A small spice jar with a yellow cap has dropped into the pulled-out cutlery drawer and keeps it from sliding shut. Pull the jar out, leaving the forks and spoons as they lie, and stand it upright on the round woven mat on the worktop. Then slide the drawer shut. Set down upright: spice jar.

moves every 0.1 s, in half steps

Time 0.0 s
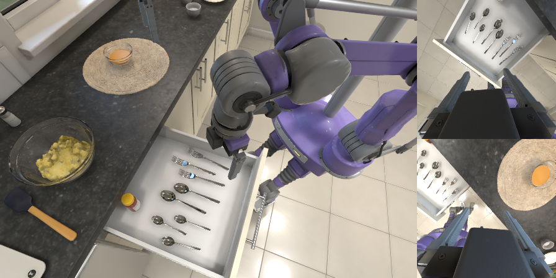C559 R459604403500600500458500591080e550580412 L513621304500600500458500591080e612570331

L500500500500500500494
R499508488500500503500 L509510496500504503500
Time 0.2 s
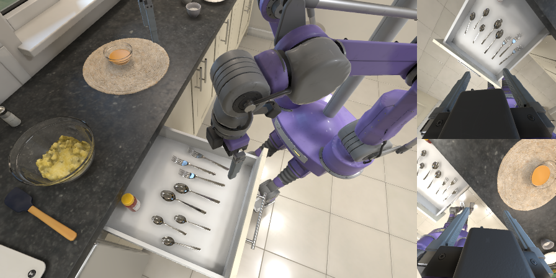C559 R459604403500600500458500591080e550580412 L513621304500600500458500591077e612570331

R500524470496502508500 L524524489500510507486
R502540446494502515500 L544540479500518513500
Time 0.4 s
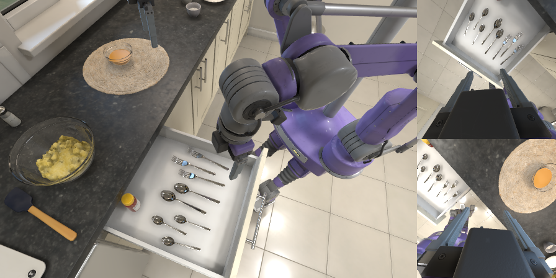C559 R459606400497600499458500591080e554578412 L515623303498600500461499592063e615569332

R503554428493502520497 L558554471498524517488
R503562418492504523500 L568564467499528518500
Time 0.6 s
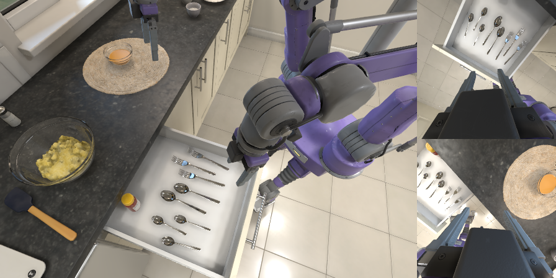C559 R459614390488599496459499591078e563574411 L523631299490599500472497596051e624567335

R501566414492504523496 L569568466500530520488
R500568413491504522500 L571568467498530521500
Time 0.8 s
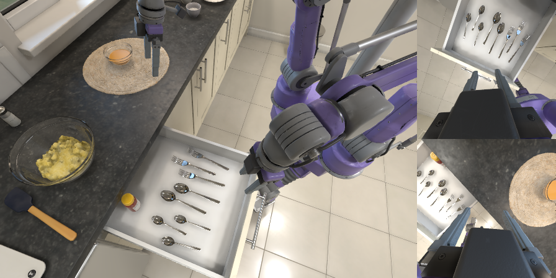C559 R459621381479598493461498592076e570571411 L530638295482598502483495598040e632566339

R500566413490504523500 L571568467498528521489
R500566413491504524500 L571566467500528520500
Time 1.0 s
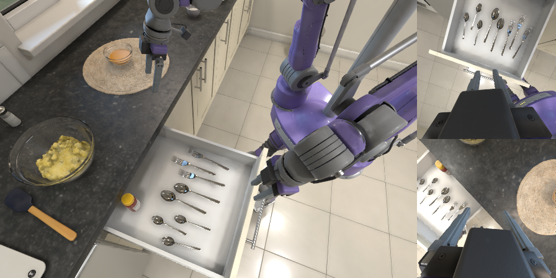C559 R459627374473596491462498593076e574570411 L536644292476597503491495599029e639567344

R500566413491504524500 L571566467499530518489
R500566413490504523500 L569568469497530520500
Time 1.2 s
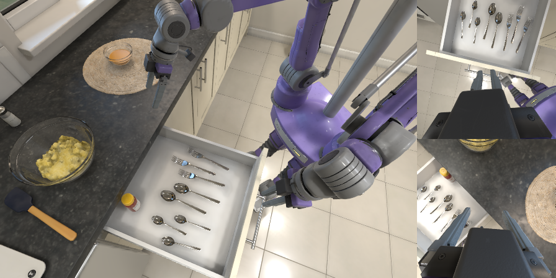C559 R459636362462592488464497593076e577569411 L546653288468594507505495600018e641567349

R501566414490504523497 L567570470497530520492
R501564414491504524500 L561576472499528518500
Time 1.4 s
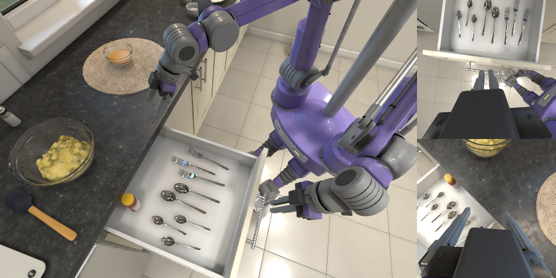C559 R459643353454588485466498594073e578569411 L553660285461592510516496599009e640568353

R503564413492504523500 L552582476499524516497
R502564412492504523500 L540588480498520511500
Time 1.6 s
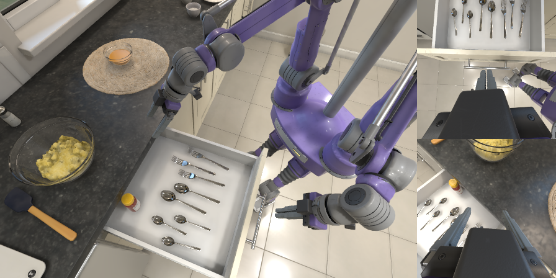C559 R459650344446583484468497595073e577569409 L558669282457589513525498597003e635567352

R500566413490502523500 L528594487497518510495
R501566414490502523500 L517598492499514508500
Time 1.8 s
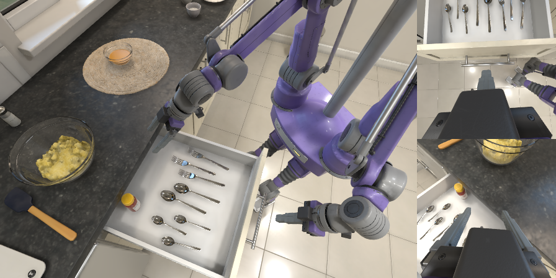C559 R459657334439577481469498595073e574571406 L561680281454587515531500595000e629567345

R501564414491504522496 L508598497501508504500
R503564413492504523500 L497596500500504503500
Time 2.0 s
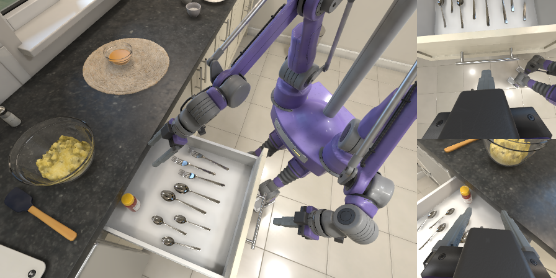C559 R459664325432571480471498596069e570573401 L561690281453587517533500594000e623567335

R503564413492504523500 L490592503500504500500
R503562418491504522500 L488578504
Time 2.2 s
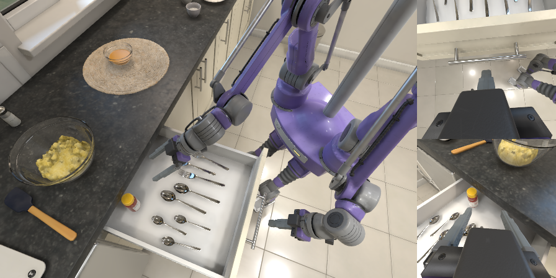C559 R459671316426564480472499596069e565576394 L560700281453586517534500594000e616570324

R503558420491504522500 L490558503
R503548433493502518500 L494534502
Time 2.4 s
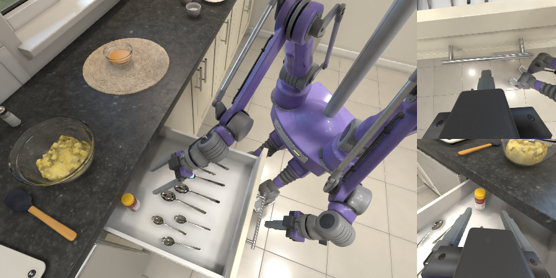C559 R460677307421557479474499596069e561581386 L558706281453587517534500594000e611573316

R503536453495502514500
R501522474
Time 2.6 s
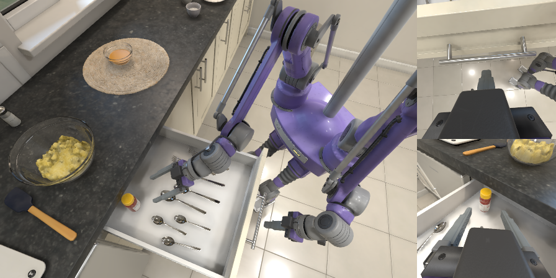C559 R460680303418553478474500597069e559585381 L558706281453587517534500594000e610574315

R502508489498500501500
hold
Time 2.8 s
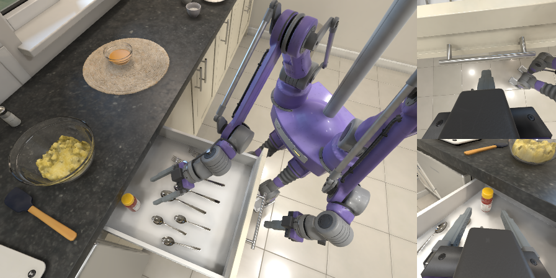C559 R460681302418553478474500597069e558587380 L558706282453587517534500594000e610574315

hold
R496502501
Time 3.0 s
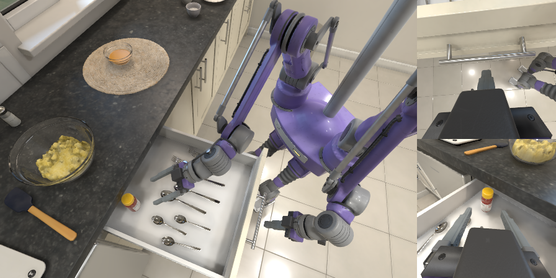C559 R460680302418553478474500597069e558587380 L558706282453587517534500594000e610574315

R480512497
R460524490
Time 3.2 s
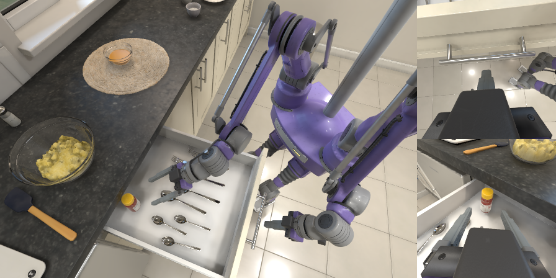C559 R457682302418553478474500597069e557588379 L559706282453587517534500594000e610574315

R440538483501500502500
R424548479
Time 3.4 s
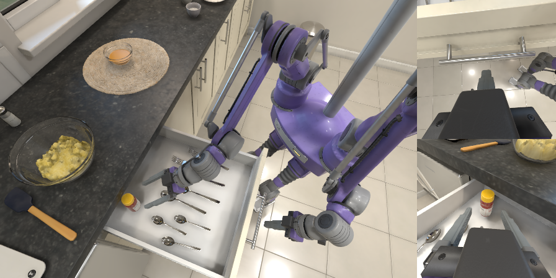C559 R452685300418553478474500597069e553592376 L559706282453587517534500594000e610574315

R423550480
R431544481
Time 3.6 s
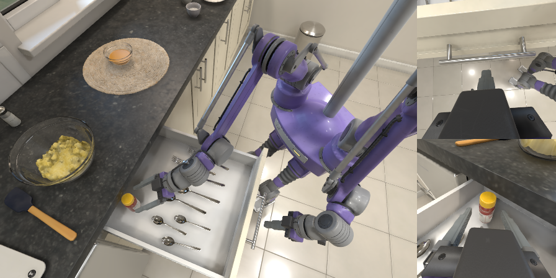C559 R442692298418553479474499597069e548599373 L558706282453587517534500594000e610574315

R448532487
R466522491498500501460
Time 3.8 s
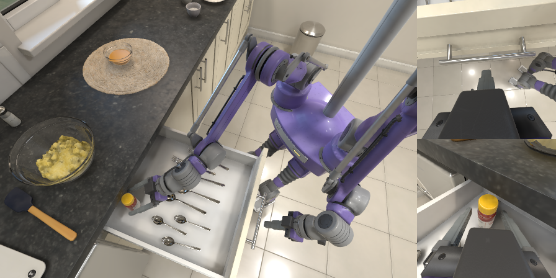C559 R437695296418553478474499597069e545604371 L558706282453587517534500594000e610574315

R481512494498500501460
R490506497500500500460
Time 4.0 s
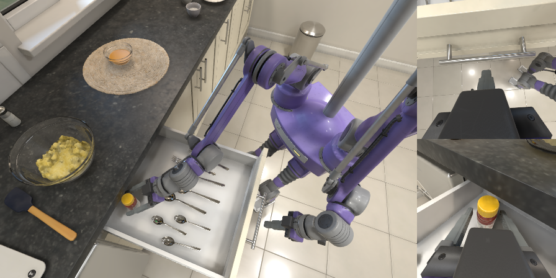C559 R435696296418552478474500597056e543606370 L558706282453587517534500594000e610574315

R497502500500500500460
R500500500500500500460
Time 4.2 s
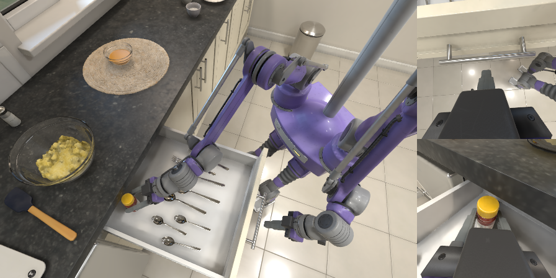C559 R435696296418553478474500597042e543607370 L558706282453587517534500594000e610574315

R502500499500500500490
R502500499500500500490
R500500500500500500490
R500500500
hold
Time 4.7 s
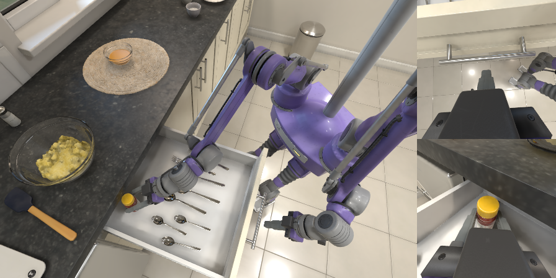C559 R435696296418553478474500597042e543607370 L558706282453587517534500594000e610574315

hold
R521490494
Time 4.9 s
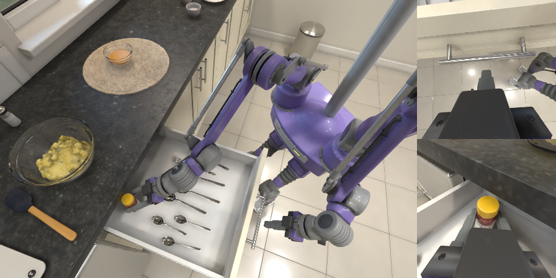C559 R435696296418553478474500597042e543607370 L558706282453587517534500594000e610574315

R542476486
R554452485
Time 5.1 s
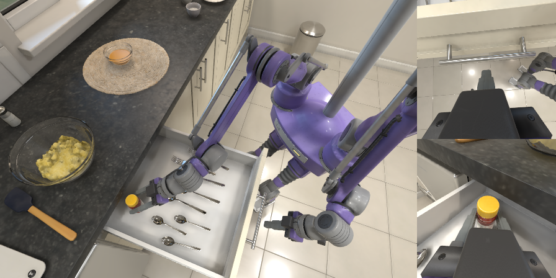C559 R440693294418553478474500597042e546604370 L558706282453587517534500594000e610574315

R551430492
R537410503
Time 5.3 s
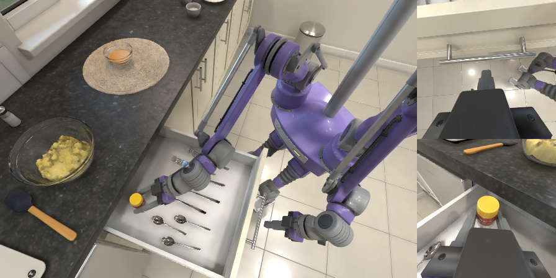C559 R446685293418553478474500597042e550599372 L558706282453587517534500594000e610574315

R521398512
R512392519
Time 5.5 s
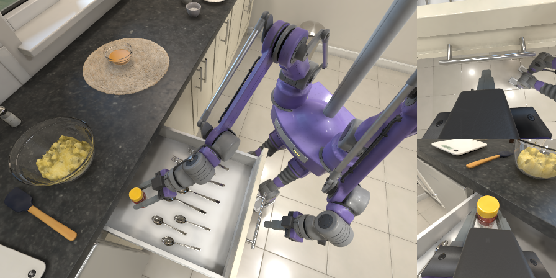C559 R447673295418553478474500597042e554592376 L558706282453587517534500594000e610574315

R509392526
R505400541498502501500
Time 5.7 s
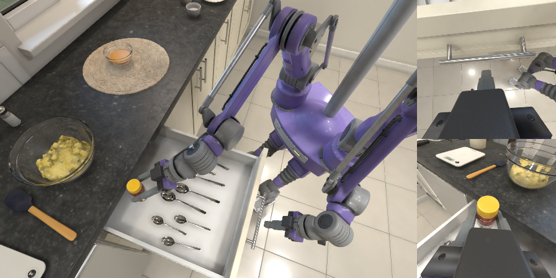C559 R448662298418553478474500597042e558586381 L558706282453587517534500594000e610574315

R500412560498504501500
R493432580500506500500
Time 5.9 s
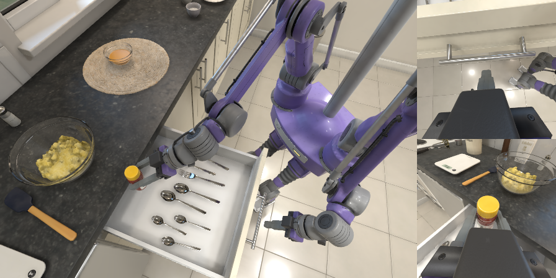C559 R448653305418553480476500597042e562581387 L558706282453587517534500594000e610574315

R487452597501506502500
R484474606501508502500
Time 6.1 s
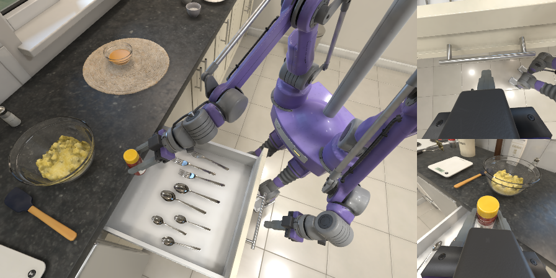C559 R447649316417553482478500598042e565577394 L558706282453587517534500594000e610574315

R481488609500510500500
R480496610500510500500
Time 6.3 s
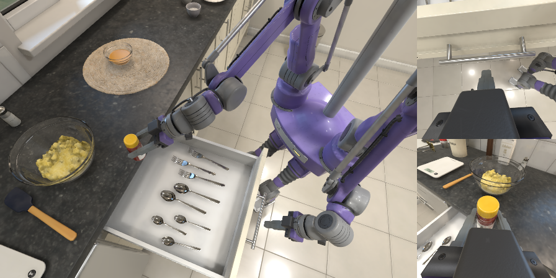C559 R445648325417553484481500598042e568574399 L559706282453587517534500594000e610574315

R478500611500510500500
R478502611500508500500
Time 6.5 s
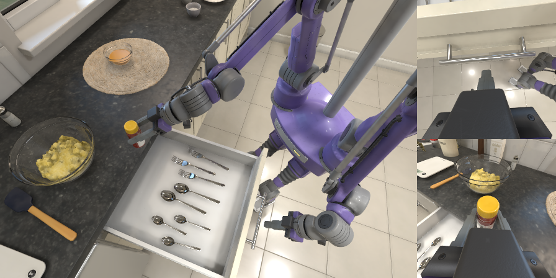C559 R443648340416553487485500599042e570572403 L558706282453587517534500594000e610574315

R481502612500508500500
R481500612500510500500
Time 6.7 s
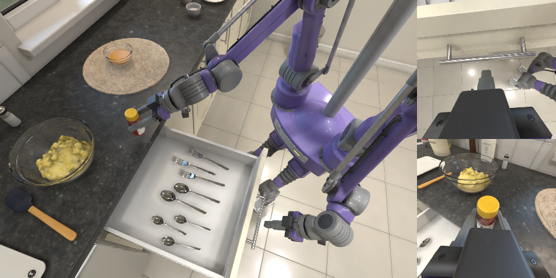C559 R441648352416553490488500599042e572571406 L558706282453587517534500594000e610574315

R480500610500510500500
R480500610500510500500
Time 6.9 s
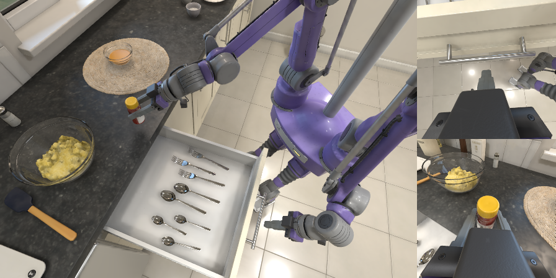C559 R438648364416553492491501600042e574570408 L558706282453587517534500594000e610574315

R480500610500510500500
R481502612502510499500
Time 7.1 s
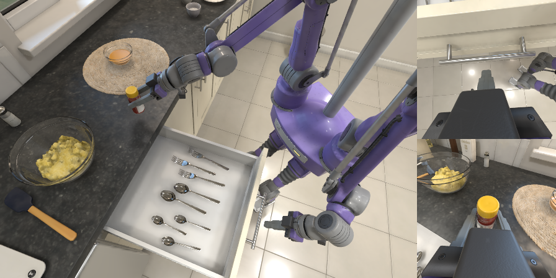C559 R436648376415553495495501600042e575570410 L558706282453587517534500594000e610574315

R481502612501508502500
R481500612501508502500
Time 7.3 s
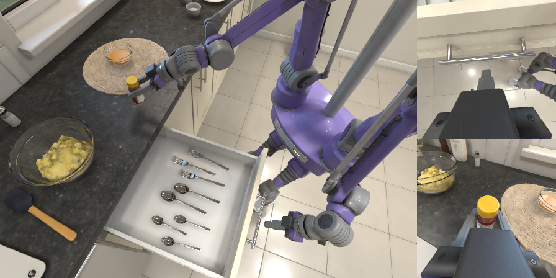C559 R434649388415553498498500600042e576569412 L558706282453587517534500594000e610574315

R480500610500510500500
R478500611500510500500
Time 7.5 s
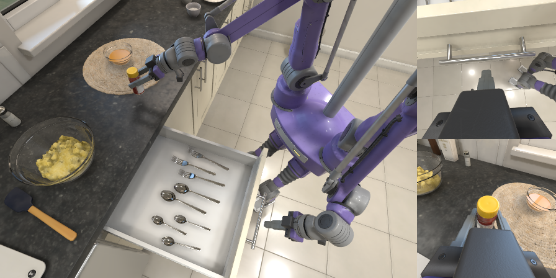C559 R432649400415553501501500600042e576569413 L558706282453587517534500594000e610574315

R478500611500510500500
R481500612500510500500
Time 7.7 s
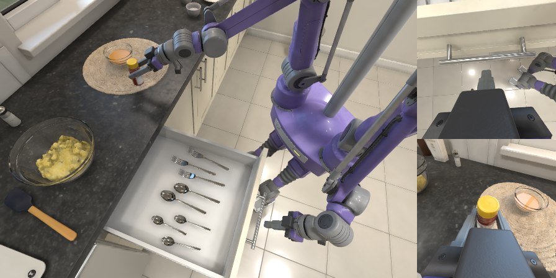C559 R430649412415553504505500600042e575569413 L558706282453587517534500594000e610574315

R482500610500510500500
R482502606502508499500
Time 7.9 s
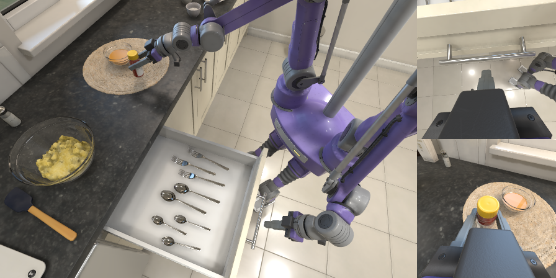C559 R429649420415553506507501600042e573570414 L558706282453587517534500594000e610574315

R484506599502506499500
R490510577500504500500
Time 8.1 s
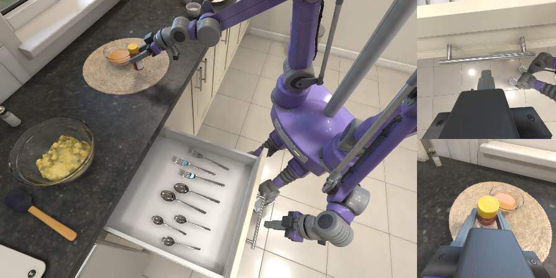C559 R426650434416553508510500600042e570571416 L558706282453587517534500594000e610574315

R494510552
R498506524500502500500
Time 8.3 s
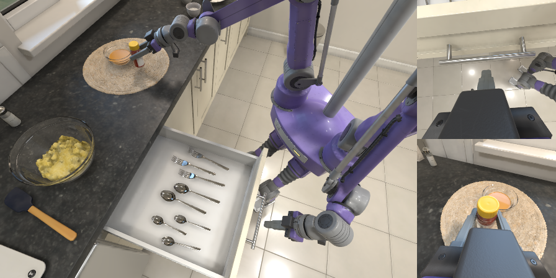C559 R426651438416553508510500599042e569571417 L558706282453587517534500594000e610574315

R500502507
hold
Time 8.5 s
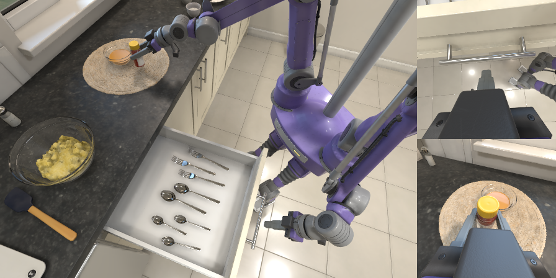C559 R426651438416553509511500599042e568571417 L558706282453587517534500594000e610574315

hold
R502514499501500502500
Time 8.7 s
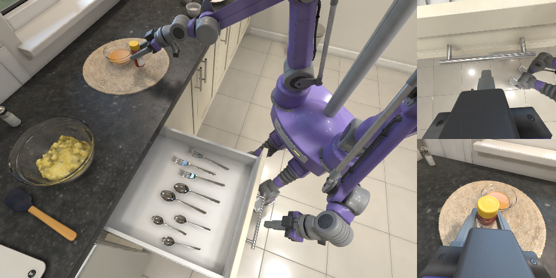C559 R426651438416553509511500599042e568571417 L558706282453587517534500594000e610574315

R506528498
R506532498
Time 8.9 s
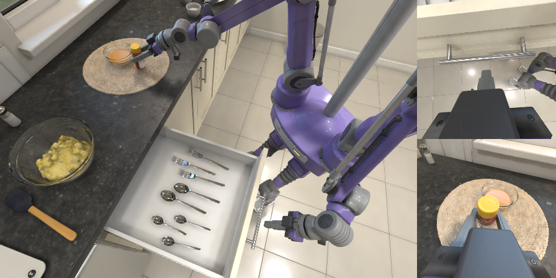C559 R427655438415552509511500599042e567572417 L558706282453587517534500594000e610574315

R503526498
R500514500
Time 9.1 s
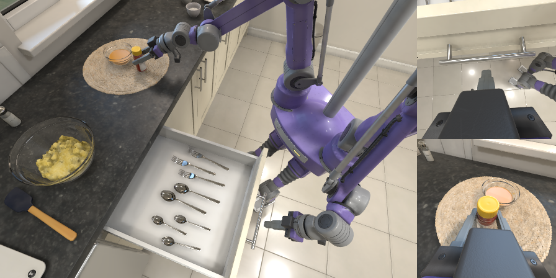C559 R427657438415552509511500599042e566572417 L558706282453587517534500594000e610574315

R500504500
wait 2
R500504500500500500515
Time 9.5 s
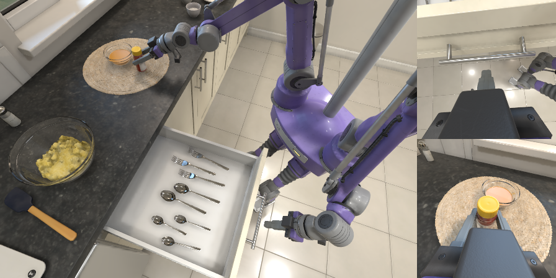C559 R427657438415552509511500599042e565572417 L559706282453587517534500594000e610574315

hold
hold
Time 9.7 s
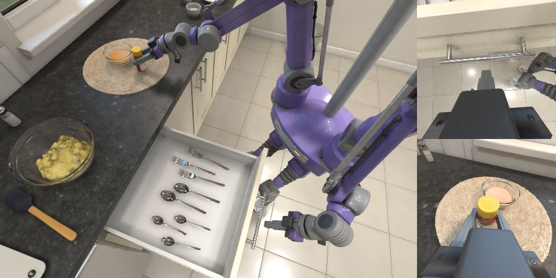C559 R427657438415552509511500599042e565572417 L559706282453587517534500594000e610574315

hold
hold
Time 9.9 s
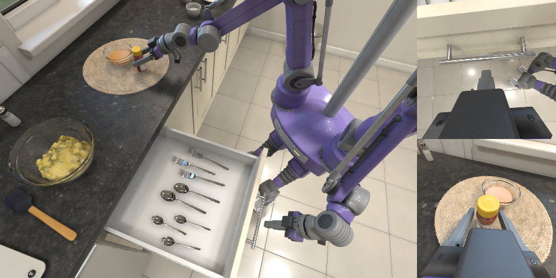C559 R427658438415552509511500599057e565572417 L558706282453587517534500594000e610574315

hold
R509494498
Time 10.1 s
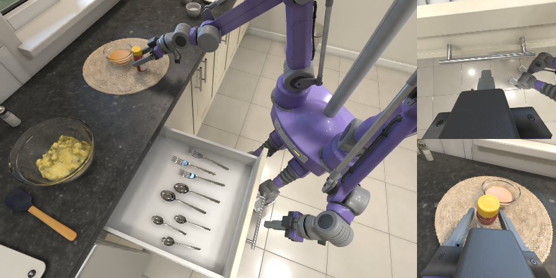C559 R427658438415552509511500599057e565572417 L558706282453587517534500594000e610574315

R523486498
R544474495
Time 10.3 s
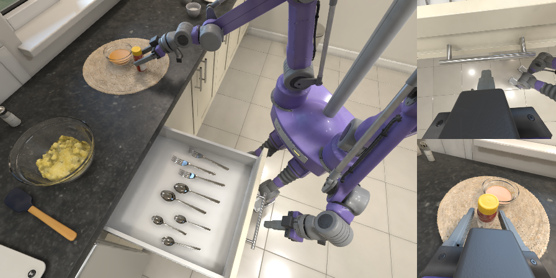C559 R429656438415552509511500599057e568571417 L558706282453587517534500594000e610574315

R562464493
R575458494
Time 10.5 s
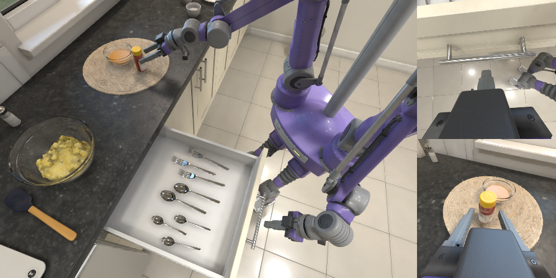C559 R436653437415552509511500599057e575569416 L558706282453587517534500594000e610574315

R581460492
R581464492
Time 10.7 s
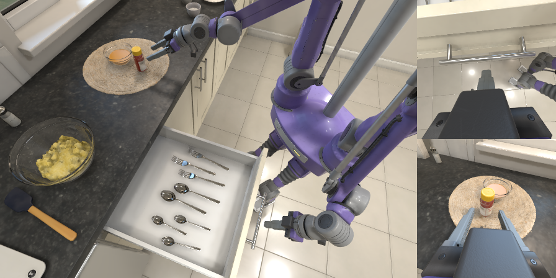C559 R444648436415552509511500599057e586567414 L558706282453587517534500594000e610574315

R577468493
R565474494
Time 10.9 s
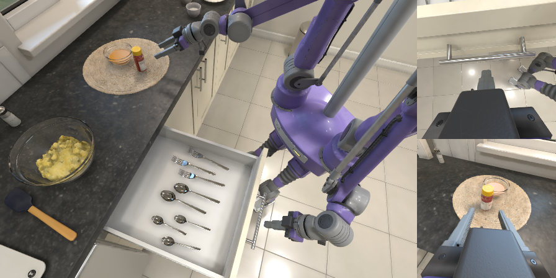C559 R455644435415552509511500599057e596567413 L559706282453587517534500594000e610574315

R546482495
R526490498
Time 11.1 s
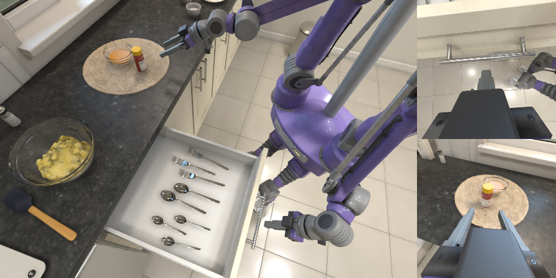C559 R459642435415552509511500599057e603567412 L559706282453587517534500594000e610574315

hold
hold
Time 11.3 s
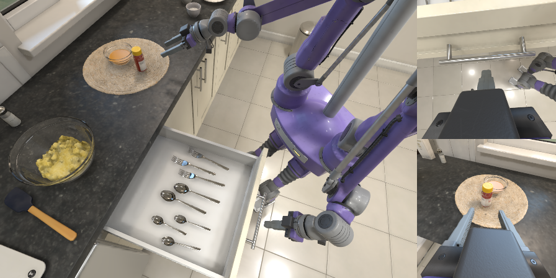C559 R460642435415552509511500599057e604567411 L558706282453587517534500594000e610574315

hold
hold
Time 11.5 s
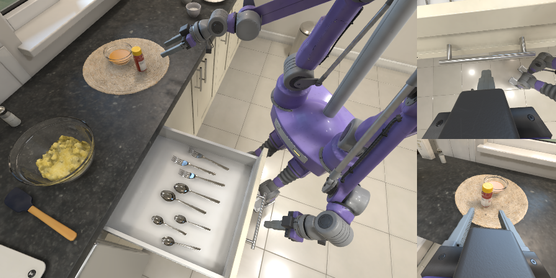C559 R459642435415552509511500599057e604567411 L558706282453587517534500594000e610574315

L483500508
L465500513
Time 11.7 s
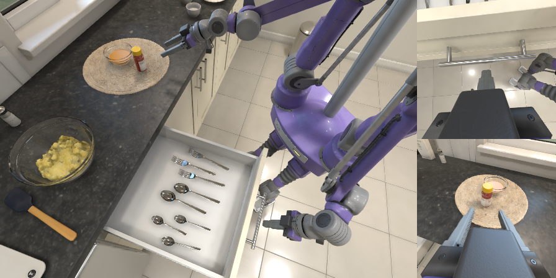C559 R460642435415552509511500599057e604567411 L556706283453587517534500594000e610574315

R500500500 L455500516
L449500518498500501500
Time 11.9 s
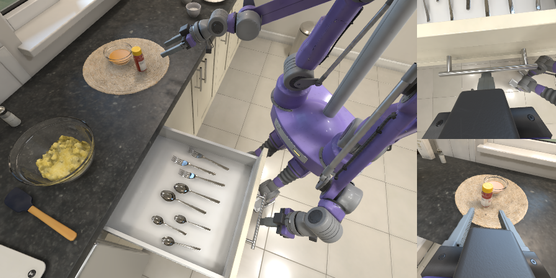C559 R459642435415552509511500599057e604567411 L551706284454587517534500594000e608574316

L438500521500500503500
L423500527
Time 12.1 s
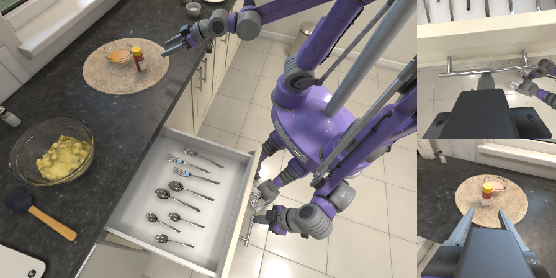C559 R460642434415552509511500599057e604567411 L545706287453586517534500594000e607574316

L409500532
L402500536502500503500
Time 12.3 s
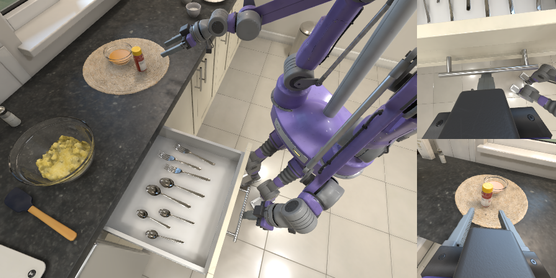C559 R460642435415552509511500599057e604567411 L535707290453586517534500594000e604575317

L399498535
L399498535501500504500
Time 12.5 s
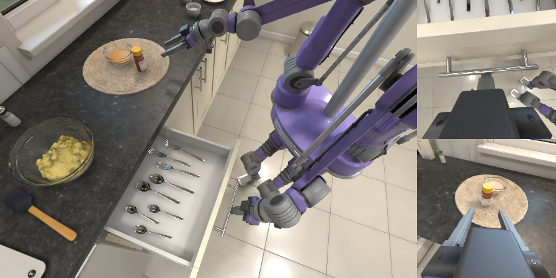C559 R460642434415552509511500599057e604567411 L524707294452586518534500594000e600577317

L399498535
L401498534501500504500
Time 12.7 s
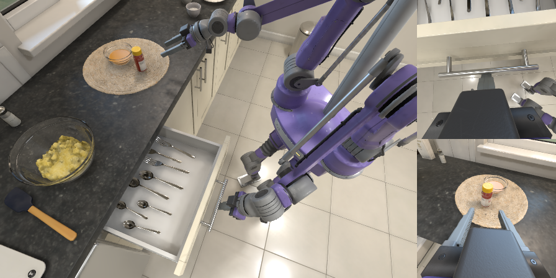C559 R460642435415552509511500599057e604567411 L513707298451585518534500594000e596578318

L402498536
L402498536502500503500
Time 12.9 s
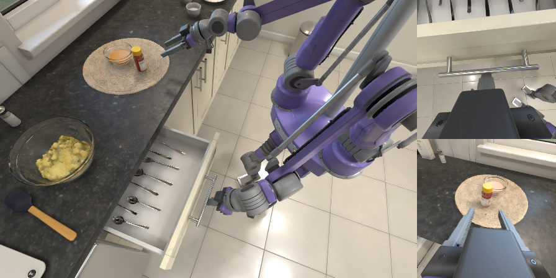C559 R460642435415552509511500599057e604567411 L505707301450585518534501594000e592580319

L400498537502500503500
L399498535
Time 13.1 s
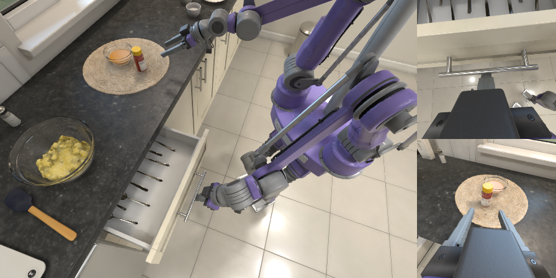C559 R460642434415552509511500599057e604567411 L492707306449584518534500594000e588583319

L401498534501500504500
L401498534
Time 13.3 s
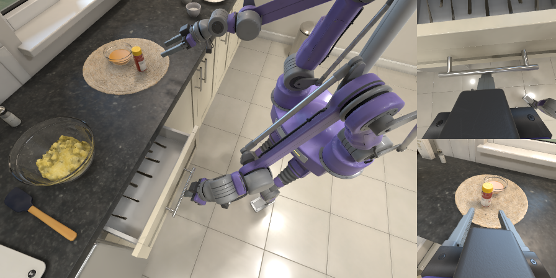C559 R460642435415552509511500599057e604567411 L482707310448583518534500594000e583586320

L402498536501500504500
L402498536
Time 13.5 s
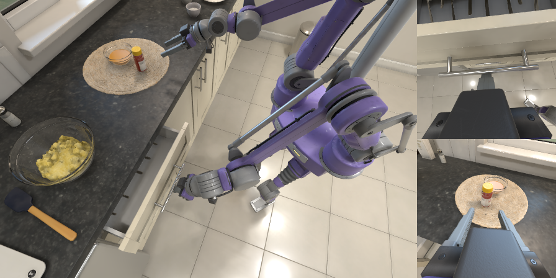C559 R460642434415552509511500599057e604567411 L471707313447583519534500594000e578590321

L408498534502500503500
L415498531
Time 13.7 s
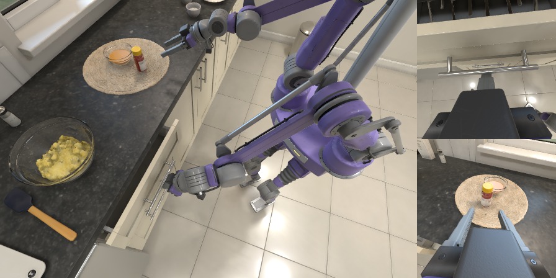C559 R460642434415552509511500599057e604567411 L463707316447583519534500594000e574594322

L428498527
L438498521
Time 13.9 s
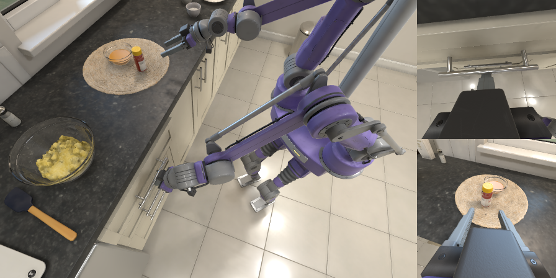C559 R460642435415552509511500599057e604567411 L455707319447582519534500594000e570598323

L450498517
L461498514
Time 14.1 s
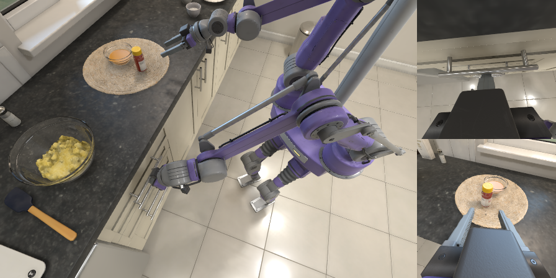C559 R459642435415552509511500599057e604567411 L449707321447582519534500594000e567601324

L467498512
L473498510
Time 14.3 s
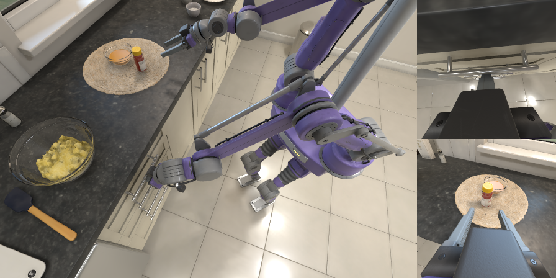C559 R459642434415552509511500599057e604567411 L445706323446582519534500594000e565603325

L485498506
hold
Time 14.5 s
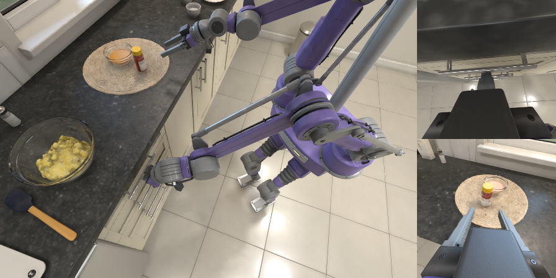C559 R459642435415552509511500599057e604567411 L444706323446582519534500594000e565604325

hold
hold
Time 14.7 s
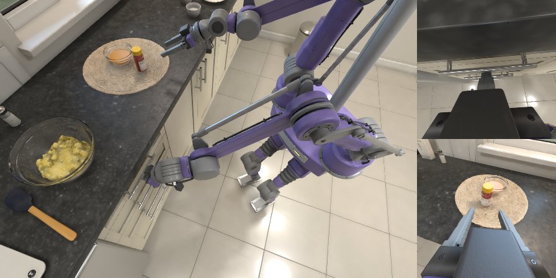C559 R460642435415552509511500599057e604567411 L444706323446582520534500594000e565604325

hold
L521498492500500500514
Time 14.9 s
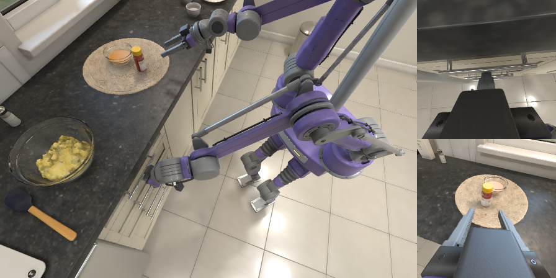C559 R459642435415552509511500599057e604567411 L444706323446582519534500594000e565604325

L545492484500500500540
L570482473498500501540
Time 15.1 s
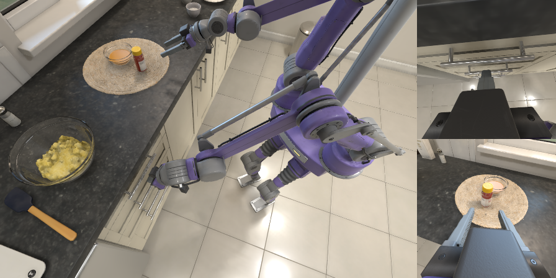C559 R459642434415552509511500599057e604567411 L451705321446582519534500594005e567601324

L583474471500500500540
L587468470500500500540
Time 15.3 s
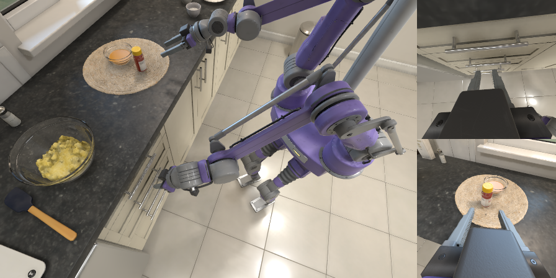C559 R460642435415552509511500599057e604567411 L460702317446582519534500594034e573594323

L581466472500500500540
L565470477500500500539
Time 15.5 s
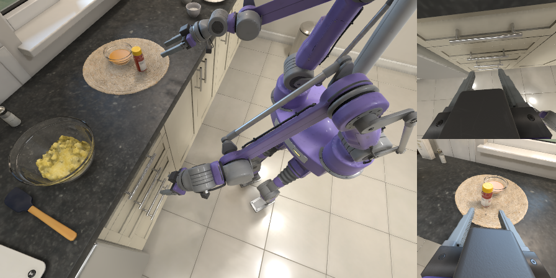C559 R460642435415552509511500599057e604567411 L466699315445582519534501594055e579589323

L544480485
L521490492
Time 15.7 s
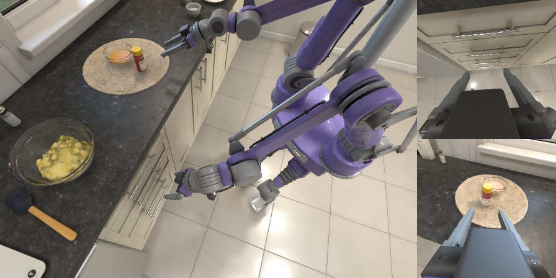C559 R460642435415552509511500599057e604567411 L472696313445582519534501594080e583585323

L506498498
hold
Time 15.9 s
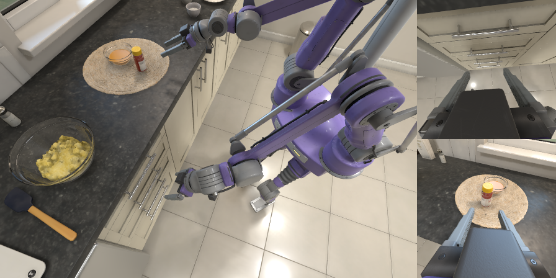C559 R459642435415552509511500599057e604567411 L473696313446582519534501594080e583585323

hold
hold
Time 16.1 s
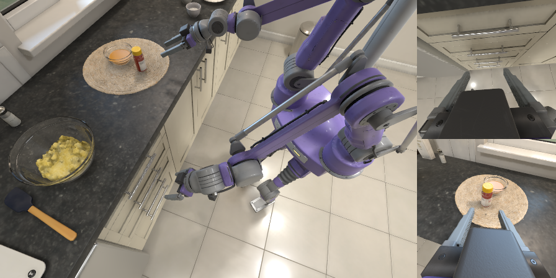C559 R460642434415552509511500599057e604567411 L472696313446582519534500594080e583585323

hold
hold
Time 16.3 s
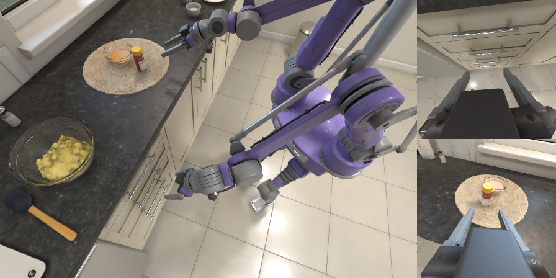C559 R460642435415552509511500599057e604567411 L472696313446582519534500594080e583585323

hold
hold
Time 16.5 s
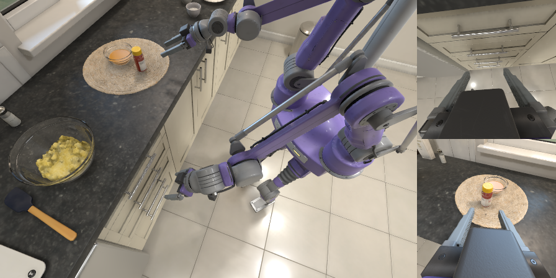C559 R460642435415552509511500599057e604567411 L472696313446582519534500594080e583585323

done
